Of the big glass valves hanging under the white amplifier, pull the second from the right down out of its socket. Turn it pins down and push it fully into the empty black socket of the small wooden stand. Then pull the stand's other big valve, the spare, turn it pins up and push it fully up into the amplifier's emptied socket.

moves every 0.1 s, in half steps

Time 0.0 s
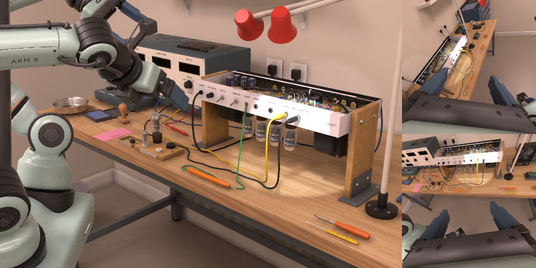C520 R481573490539562569587501450094e390542420 L458554573582555483455543422094e351549547

hold
L508506500500498500500
L521516501498494499493
L542532502498490499500
L560548502495486497493
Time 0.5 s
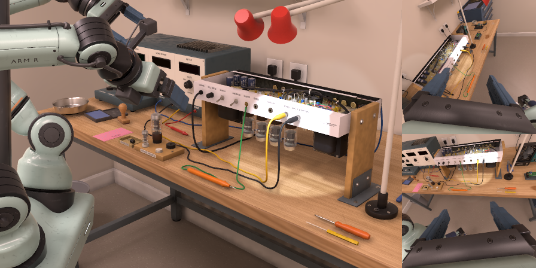C520 R481573490539562569587501450094e390542420 L462557574583554485458542420080e352548546

L579564503493480496500
L596578504492476494493
L606588505492472494500
L610594504492470494493
L610596504490468494500
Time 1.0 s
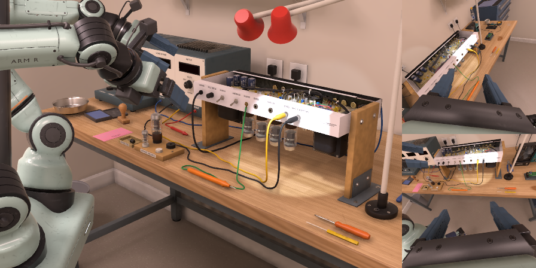C520 R481573490539562569587501450094e390542420 L483573574586551498475539411066e361541547

L610598502490466492492
L609598500492466492500
L606602497491464490492
L602604498491464490500
L598608497491462488494e667482587
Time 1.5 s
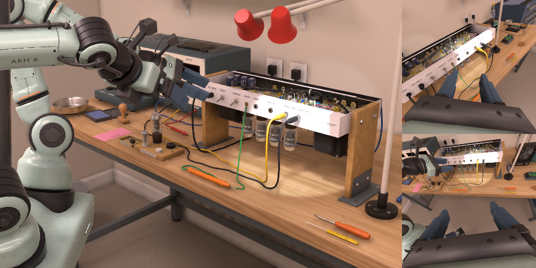C520 R481573490539562569587501450094e390542420 L505594574587546516500534406044e384533560

L592612496492462483500e691500583
L587614495491462480500
L583616494491460471500
L579616495490460465500
L572612501490458459500
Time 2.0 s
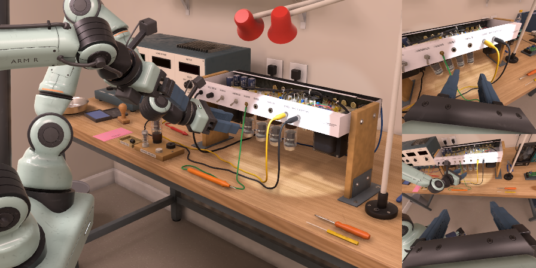C520 R481573490539562569587501450094e390542420 L523618574586533538531524408044e427538576

L564602507492458457500
L552588518495458454500
L543572526499458453500
L538550538503460454500
L538530544506462455500
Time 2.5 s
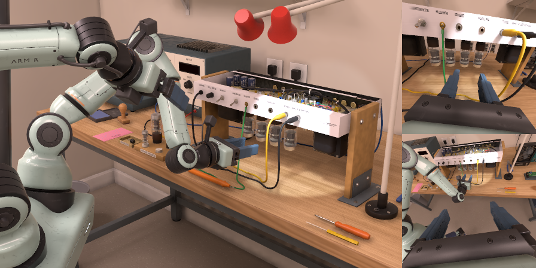C520 R481573490539562569587501450094e390542420 L534634579578507562562507422044e464565578

L541512550508472463500
L546506553510482473500
L545502549510492483500
L537502540510498489500
L525500525
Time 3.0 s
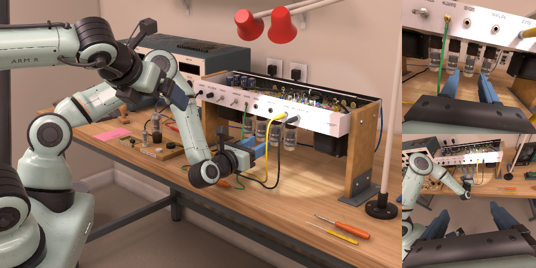C520 R481573490539562569587501450094e390542420 L542635589571490570570500429044e472578578

hold
hold
hold
L500500502
L511500512501500498500
L522502521
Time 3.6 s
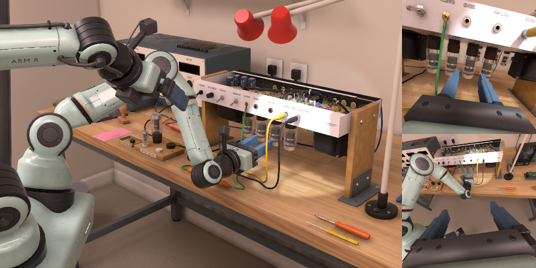C520 R481573490539562569587501450094e390542420 L544635590571489570570500429044e472579578

L532502531503500495500
L537502534
L537502534
L535502533
L532502531
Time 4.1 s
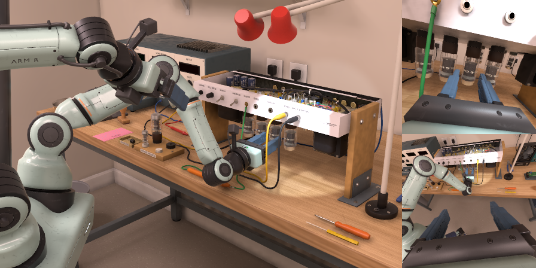C520 R481573490539562569587501450094e390542420 L551635597571487570570500429044e473582579

L530500530
L527500526
L524500523
L516500515500500500500
hold
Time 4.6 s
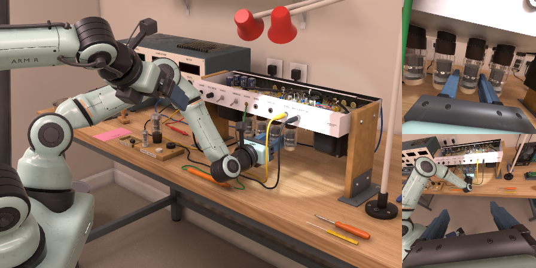C520 R481573490539562569587501450094e390542420 L556635602571487570570500429044e473584580

hold
hold
L500500500500500500460
L500500500500500500460
L500500500500500500460
L500500500500500500490
L500500500500500500490
L500500500500500500490
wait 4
L500502500
L500508500
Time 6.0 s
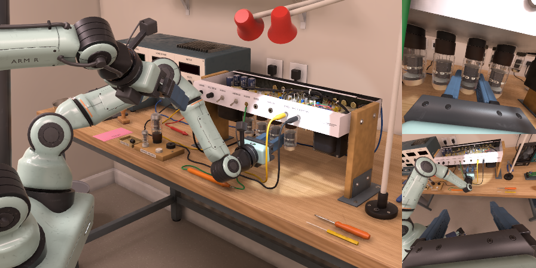C520 R481573490539562569587501450094e390542420 L556635602571487570570500429036e473584580

L500512500
L500516500499500502500
L498522500
L498526499
L498530499497500505500
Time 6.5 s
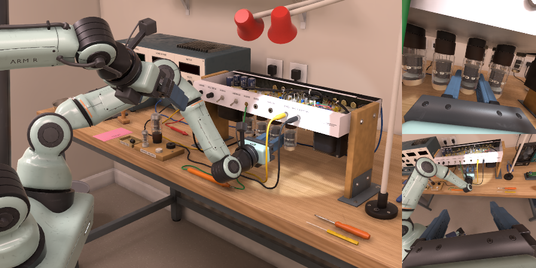C520 R481573490539561569587501450094e390542420 L556635602570486570570499429036e473585580

L498536499
L498538499
L498538499
L502516500
L500504500
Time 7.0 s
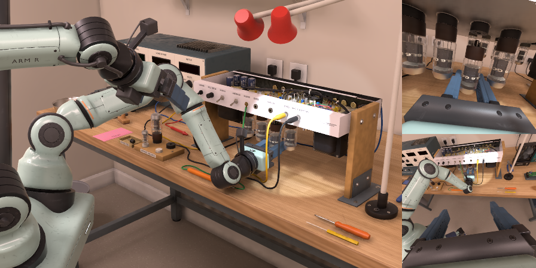C520 R481573490539562569587501450094e390542420 L556641602571489570570500429036e474588580

hold
hold
hold
L489498488498500500500
L475496473497500503500
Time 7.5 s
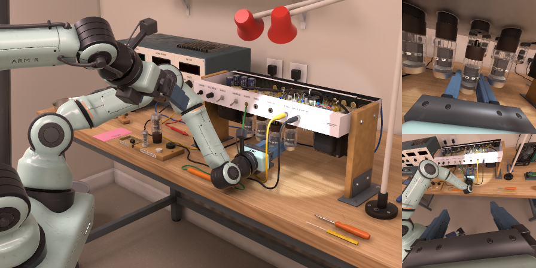C520 R481573490539562569587501450094e390542420 L556641602571489570570500429036e474588580

L457494457495500505500
L444492446495500505500
L438492439495500505500
L435492436493500506500
L434492434494500508500
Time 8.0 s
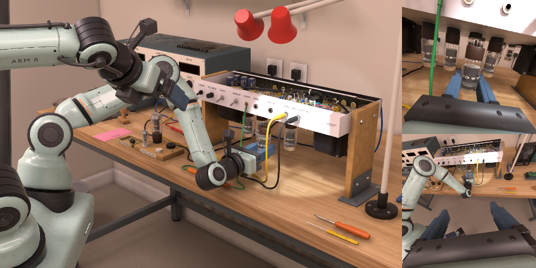C520 R481573490539562569587501450094e390542420 L545640591571494570570500429036e473581579

L435492436496500509500
L440494440507500521500
L446496449519500535500
L453496458533502550500
L455494466541504560500
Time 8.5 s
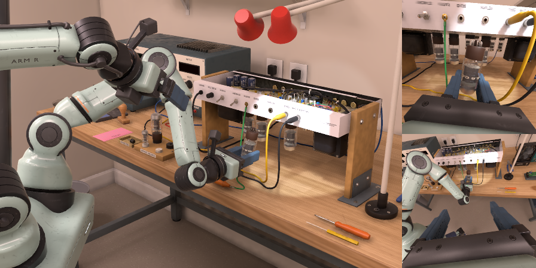C520 R481573490539562569587501450094e390542420 L533639579572502569568517429036e471575575

L455492474549506564500
L455490482553508567500
L458488488557512566500
L461486491559516564500
L468486493562520559500
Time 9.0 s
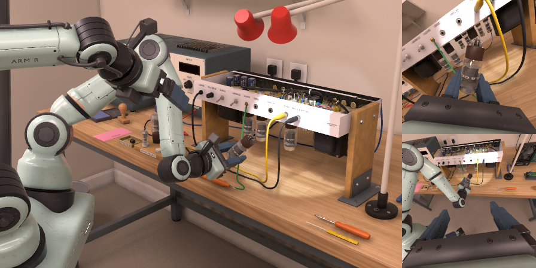C520 R481573490539562569587501450094e390542420 L524636575574510567543569442036e467566571

L472488494563524555500
L481492496566528550500
L485498499569530545500
L490508502572534540500
L491516506573536536500
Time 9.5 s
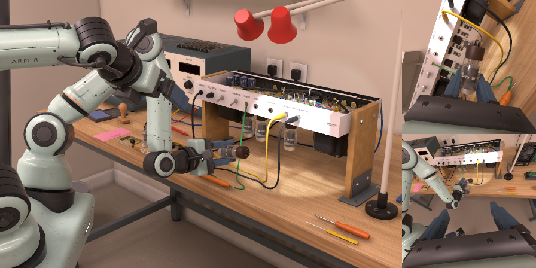C520 R481573490539562569587501450094e390542420 L520635575582508556504598479036e464561569

L491526513574540532500
L487532522572542526500
L477532534574544523500
L465528550573544521500
L447516569573542521500
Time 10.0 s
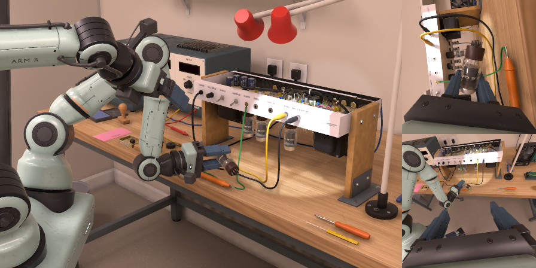C520 R481573490539562569587501450094e390542420 L516641580595502532487593533036e467566572

L428506583573538519500e489508540
L412490595569530520500e475494543
L401482600564522519500e453480561
L398474605561514520500e426462576
L396474608559508521500e410456578
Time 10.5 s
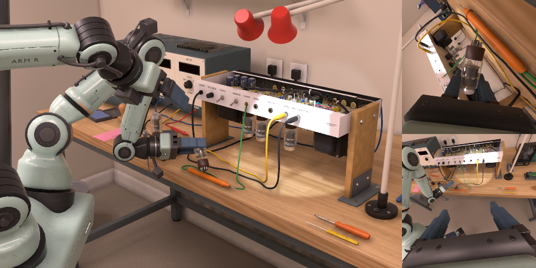C520 R481573490539562569587502450094e390542420 L499640599599506513486564576036e460564583

L400474613559502521500e410456561
L408476619559496521500e428464542
L424480628559488521500e453480526
L440484632556484519500
L460490625551482516500
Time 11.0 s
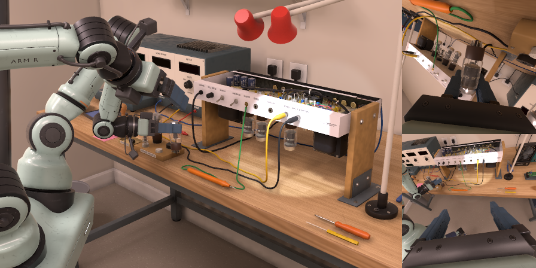C520 R481573490539562569587501450094e390542420 L481635624597514521476525594036e447558592

L477494609544482512500
L489496581532486507500
L495498557522490505500
L499498531
hold
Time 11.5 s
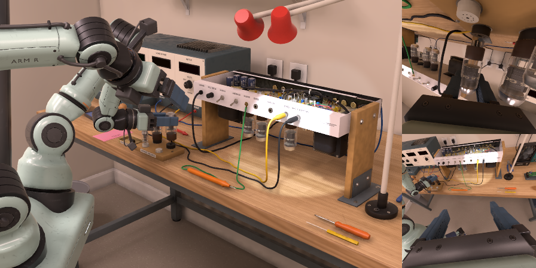C520 R481573490539562569587501450094e390542420 L478634641594514533467501594036e447560595

L499500504502498500500
L500500500
hold
hold
hold
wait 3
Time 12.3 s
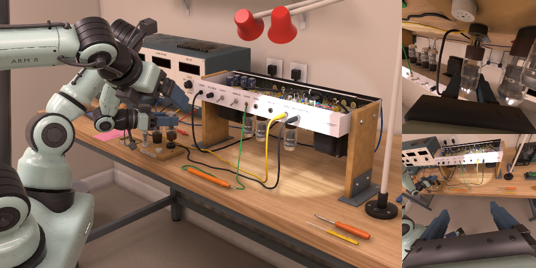C520 R481573490539562569587501450094e390542420 L478634641593513533466501594036e447561595

hold
L497502497
L495502495
L495504495
L497506495
L497508497
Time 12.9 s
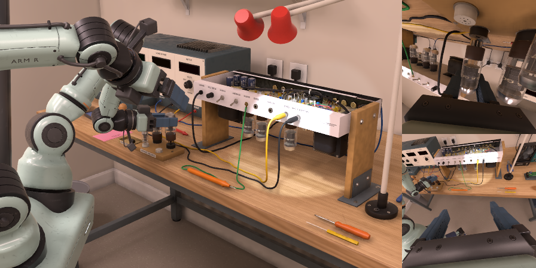C520 R481573490539562569587501450094e390542420 L477635640593513533466500594036e447561595

L500510498
L500512500
L500512500
hold
L500506500
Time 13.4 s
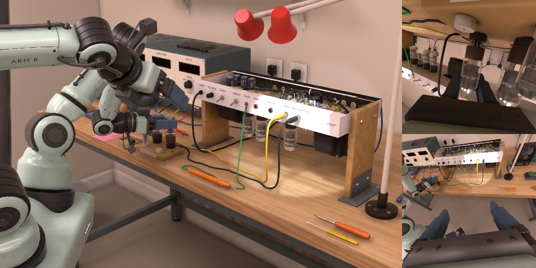C520 R481573490539562569587501450094e390542420 L477636640593513534466500594036e448563596

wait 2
L502508500
L502512500
L502516500499500504500
L502520500
L500520500
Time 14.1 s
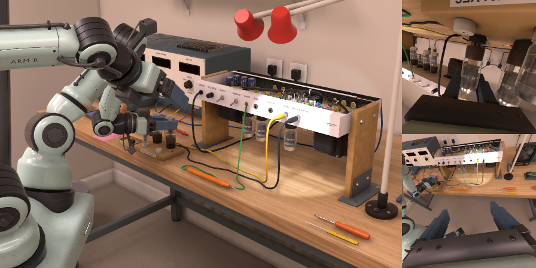C520 R481573490539561569587501450094e390542420 L477637640593513534466500594036e449564596

L500524500497500505500
L500526502
L500528502
L500532500
L500530500
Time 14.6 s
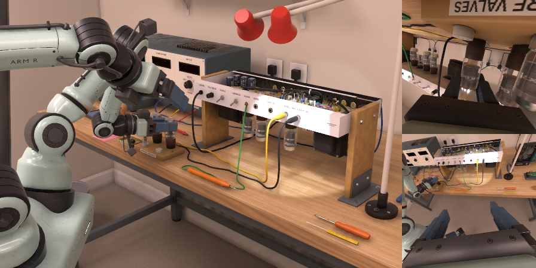C520 R481573490539561569587502450094e390542420 L477639640593513533466500594036e450566597

L500530500e515522504
L500532500
L500502502499500502500
hold
hold
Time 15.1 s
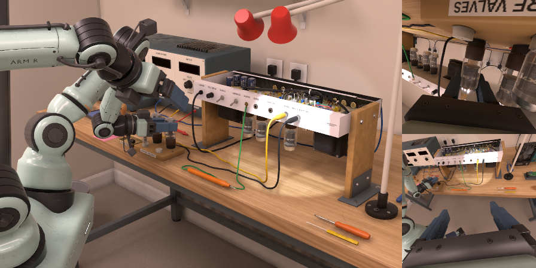C520 R481573490539562569587502450094e390542420 L477639640593513533466500594036e450566597

hold
hold
hold
L500504500
L500502500
L500502500500500500500
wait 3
L500502500500500500511
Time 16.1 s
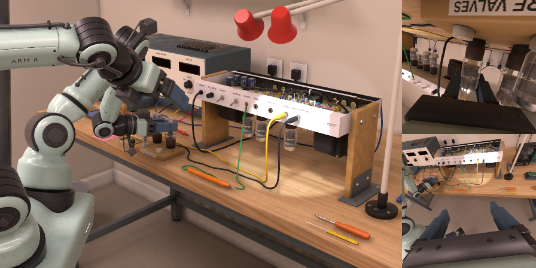C520 R481573490539562569587501450094e390542420 L477639640593513533466500594036e450566597

hold
hold
hold
L498500499
L486498493
L469494489e476488512
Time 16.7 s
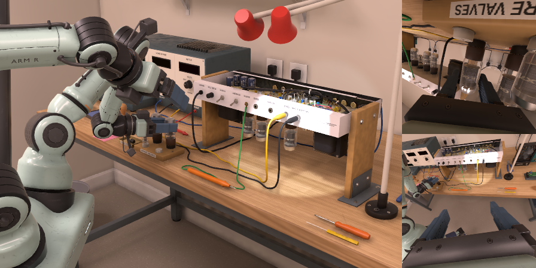C520 R481573490539562569587501450094e390542420 L476639640593513533466500594047e450566597

L444490481e454480522
L427486479e435474528
L417486487500502500500e430480534
L415486506e428486536
L425492539e433496539
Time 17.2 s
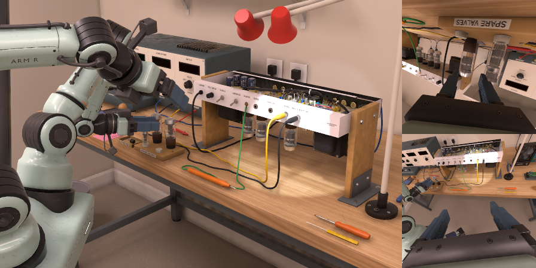C520 R481573490539562569587501450094e390542420 L461636638593513533466500594047e438562603

L442498566e443506537
L473504575e466514529
L502510569e488516517
L533512552e508514506
L548512538
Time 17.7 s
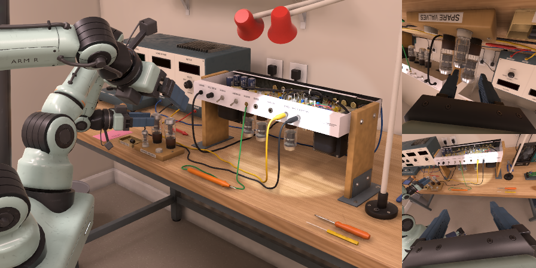C520 R481573490539562569587501450094e390542420 L458637651594513532467500594047e431564608

L549510523
L539508515
L524506506
hold
L502500501
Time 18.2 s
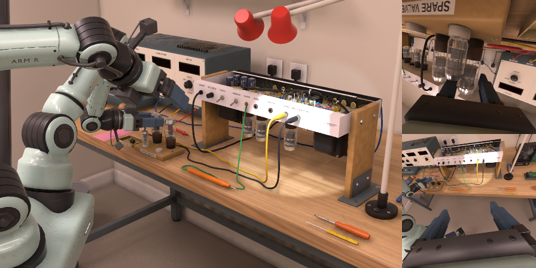C520 R481573490539562569587501450094e390542420 L465639654594513533467500594047e434565608

hold
L500500500500500502460
L500500500500500502460
L499500502500500502464
hold
L499500502502500500500
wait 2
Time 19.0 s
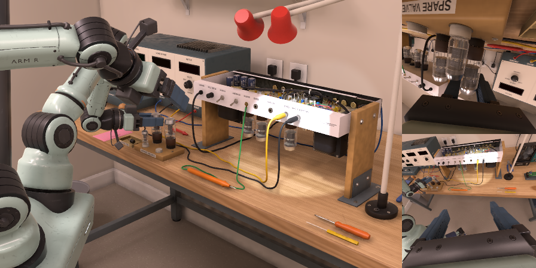C520 R481573490539562569587501450094e390542420 L465639653594513532467500595036e434565608

hold
L499498502
L499494502
L499490502
L499484502501498498500
L499480502
L499474502
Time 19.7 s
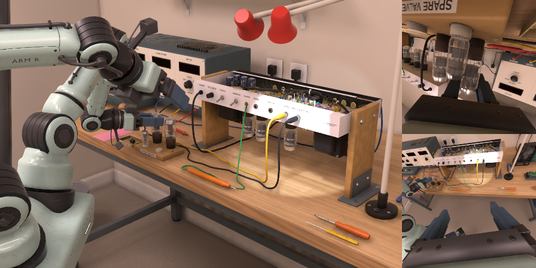C520 R481573491539562569587501450094e390542420 L465639653593514533467501594036e434565607

L499470502
L497468503505500497500
L496468501
L498482500
L502490500
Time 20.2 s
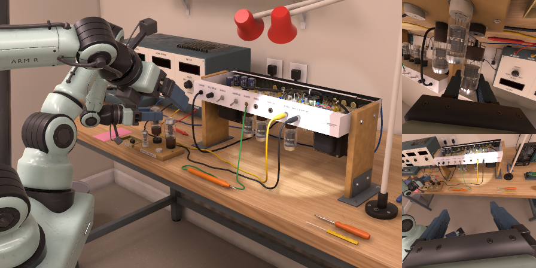C520 R481573490539562569587501450094e390542420 L464633654594512533467500594036e432561605

hold
hold
hold
hold
L500484500496500501500
L498466499490502500500
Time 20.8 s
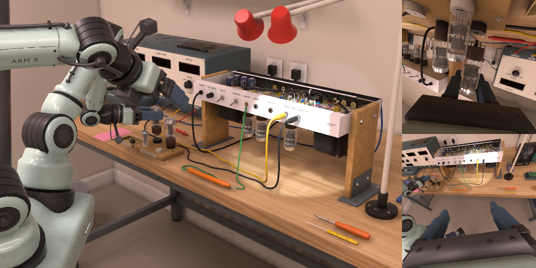C520 R481573490539562569587501450094e390542420 L465633654594512533467500594036e432560605

L495450495477504497500
L490446492462506495500
L485446481444508491500
L482450467433510487500
L484460450424510485500
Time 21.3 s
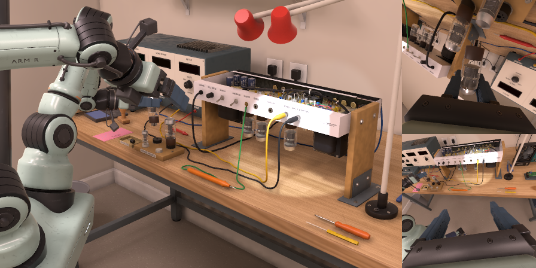C520 R481573490539562569587501450094e390542420 L463622651595517525471528592035e426551598

L493472436420510483500
L510488423415510482500
L528502413415512482500
L549514406415512482500
L564522400417514481500
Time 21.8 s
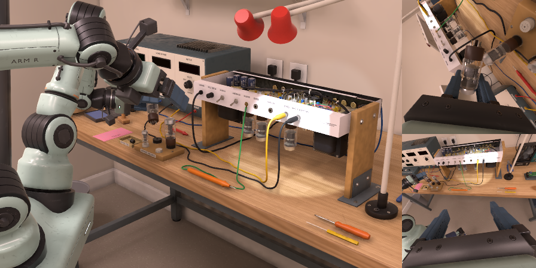C520 R481573490539562569587501450094e390542420 L465620635599514508484578561035e423548595

L580526396415512482500
L589528394417512481500
L595530392418510483500
L597530392420508484500
L599528391421504486500
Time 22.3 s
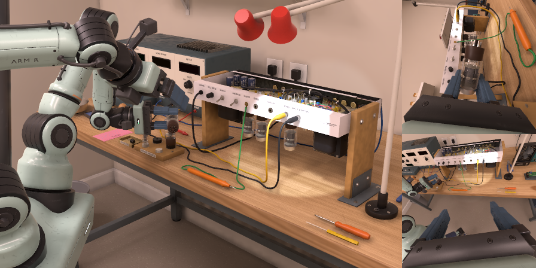C520 R481573490539562569587501450094e390542420 L483625614600501496499600507035e432553597

L600526393421502488500
L600526393421498488500
L598526396421496490500
L599528398420490491500
L598528404418486491500
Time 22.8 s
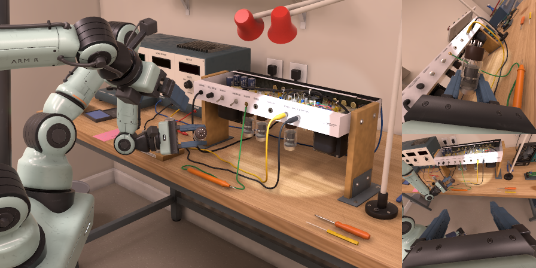C520 R481573490539562569587501450094e390542420 L504631592600491499508587452035e446562597

L594526413418478491500
L587526425420472491500e576552467
L578522442423464490500e570552465
L572520458427456489500e562552466
L567518478431450488500e554552475
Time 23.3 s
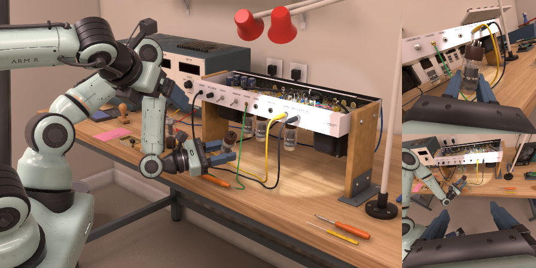C520 R481573490539562569587501450094e390542420 L522636577596490525527547416035e461573591

L561516496435446485500
L555512515442442481500
L551512533450442479500
L556510552464452480500
L564510567479464480500
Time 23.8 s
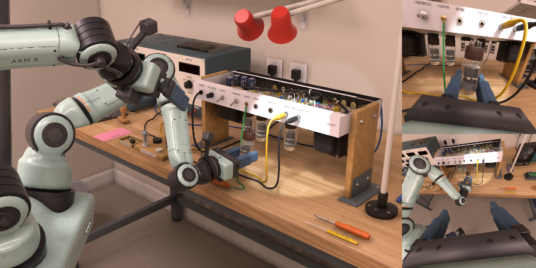C520 R481573490539562569587501450094e390542420 L534639580577496563563507423035e469584587

L572508575494480483500
L574508577505492486500
L568504570508498490500
L560502561509502494500
L550502552505502497500
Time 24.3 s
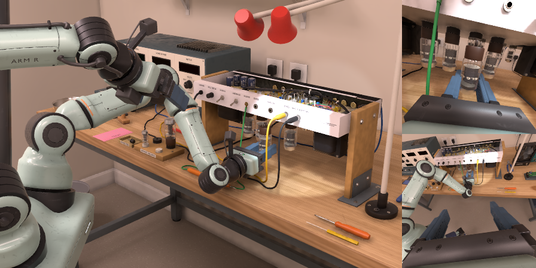C520 R481573490539562569587501450094e390542420 L549640594570489570571499429035e471591589

L544502545
L536502537
L529500528502502500500
hold
hold
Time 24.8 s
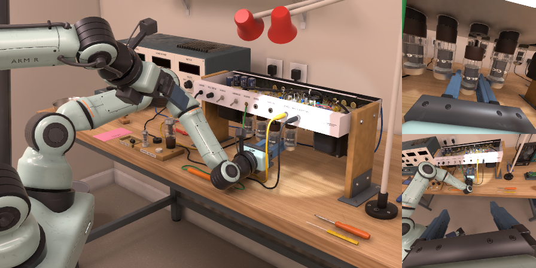C520 R481573490539562569587501450094e390542420 L556640602571487569570500429035e471594590

L502500501
hold
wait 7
L500494500
L500488498
L500484498
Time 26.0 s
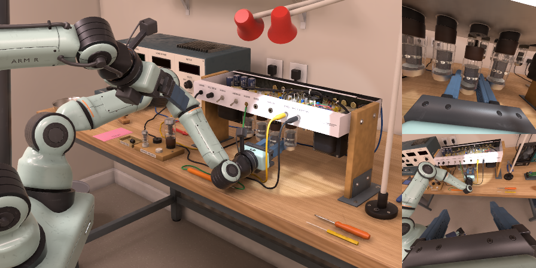C520 R481573490539562569587501450094e390542420 L556640602571487569570500428035e471593590

L500486498
L500486500
L500488500
L500490500
hold
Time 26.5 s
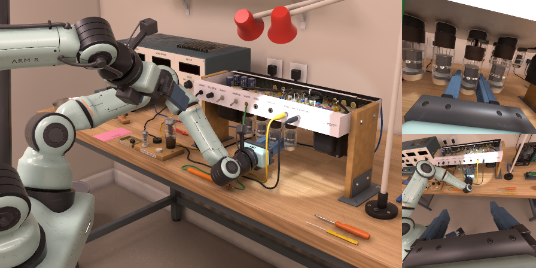C520 R481573490539562569587502450094e390542420 L556638602571488569570500428035e471591590

hold
L505494503
L507498504
L509498502
L506500499
L501504496
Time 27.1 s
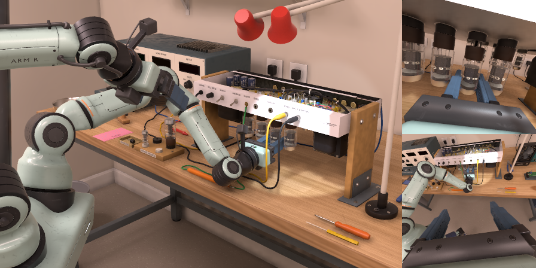C520 R481573490539562569587501450094e390542420 L557637602571486569570499429035e471592589

L499504494
L497504495
L495502495
L494502499
L494502501
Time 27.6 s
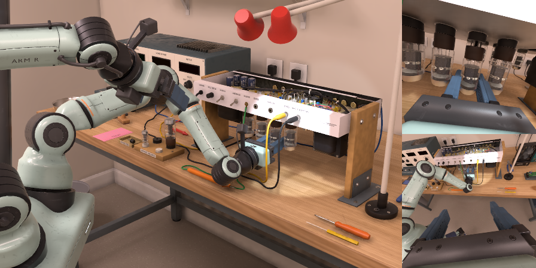C520 R481573490539562569587501450094e390542420 L557637602571488569570500428035e471591590

L497502505
L499502504
L501502504
L505500503
L502498500
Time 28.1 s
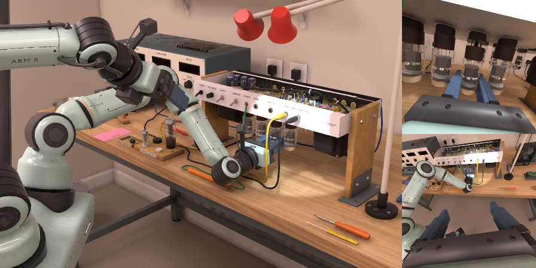C520 R481573490539562569587501450094e390542420 L557637602571487569570500428035e471592590

L500496498
hold
hold
hold
L500492500
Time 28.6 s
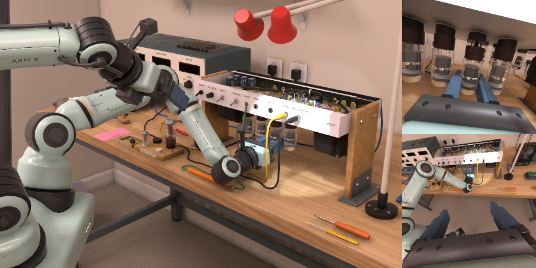C520 R481573490539562569587501450094e390542420 L557637602571488569570500428035e470591590

L500488500
L500484500501498498500
L500482500503498497500
L500480500
L500476498503500497500
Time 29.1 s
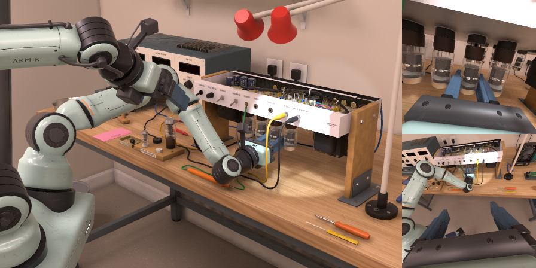C520 R481573491539562569587502450094e390542420 L557636602571487570570500429035e470591590

L500474498
L500472498
L500470498
L500474498
L500470498
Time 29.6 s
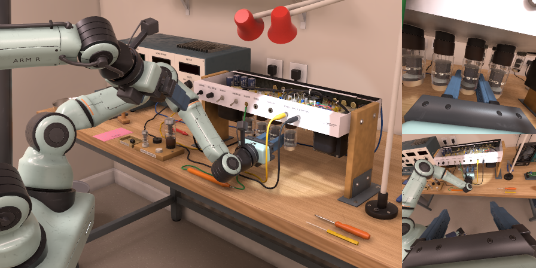C520 R481573491539562569587502450094e390542420 L557635602571488570570501429035e470589590

L501466498
L500496498501500498500
hold
hold
L500496498501500498500
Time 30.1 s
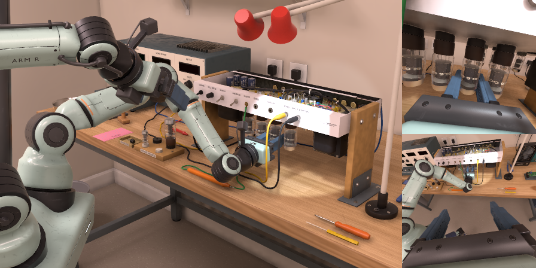C520 R481573490539562569587501450094e390542420 L557635602571487570570501429035e470590590

hold
hold
L501496498
L501496498500500498500
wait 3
L501502498
L501508498
hold
L500510498500502500510
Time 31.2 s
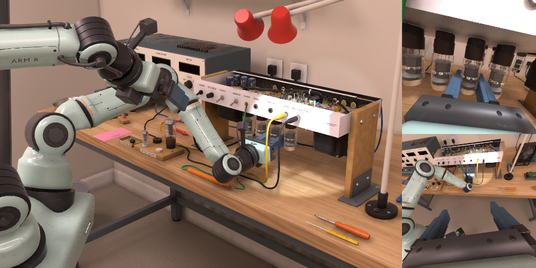C520 R481573490539562569587501450094e390542420 L557635602570487570571500429035e470590590

L500510498500502502507
hold
hold
L496510501
L488506493
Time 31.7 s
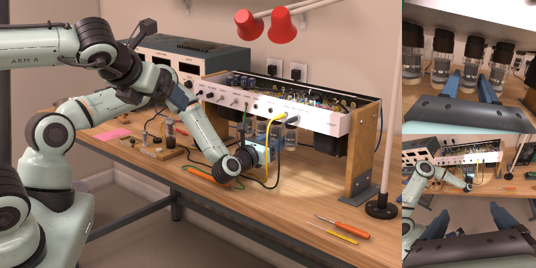C520 R481573490539562569587501450094e390542420 L557636602571487569570500428042e470591590

L479504480
L468502469
L462500462
L460498460498500500500
L457498459497500503504
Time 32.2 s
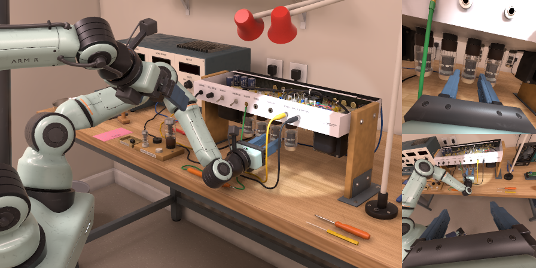C520 R481573490539562569587501450094e390542420 L550636595571488569570500428045e470589589

L451496452495498505500
L441494444492498508505
L432490432488500511500
L425490428486500512500
L430490431486500512500
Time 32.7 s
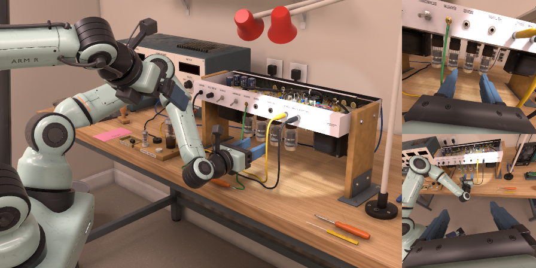C520 R481573490539562569587501450094e390542420 L537635582572498570570500428051e469584588

L438492439488500511504
L452492454492500508500
L465494467496500507500
hold
hold
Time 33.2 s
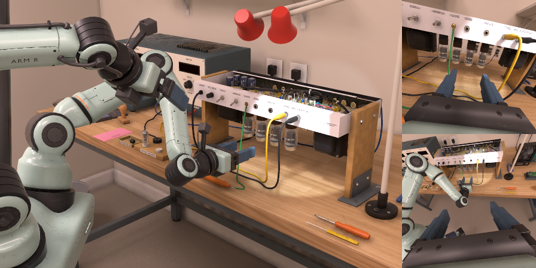C520 R481573490539562569587501450094e390542420 L528634574572505570570500428055e469581586

L498500499
hold
hold
hold
hold
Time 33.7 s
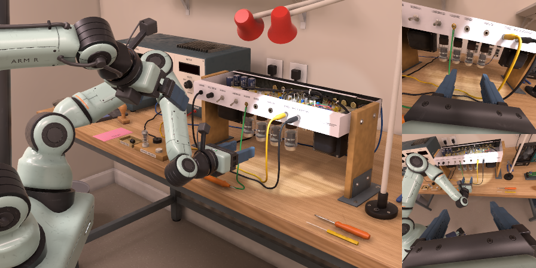C520 R481573490539562569587501450094e390542420 L528634574572505570570500428055e469581586

hold
hold
hold
hold
hold
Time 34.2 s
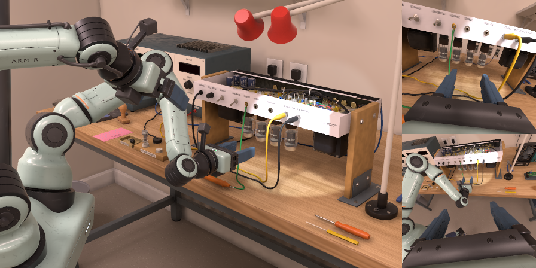C520 R481573490539562569587501450094e390542420 L528634574572505570570500428055e469581586

done
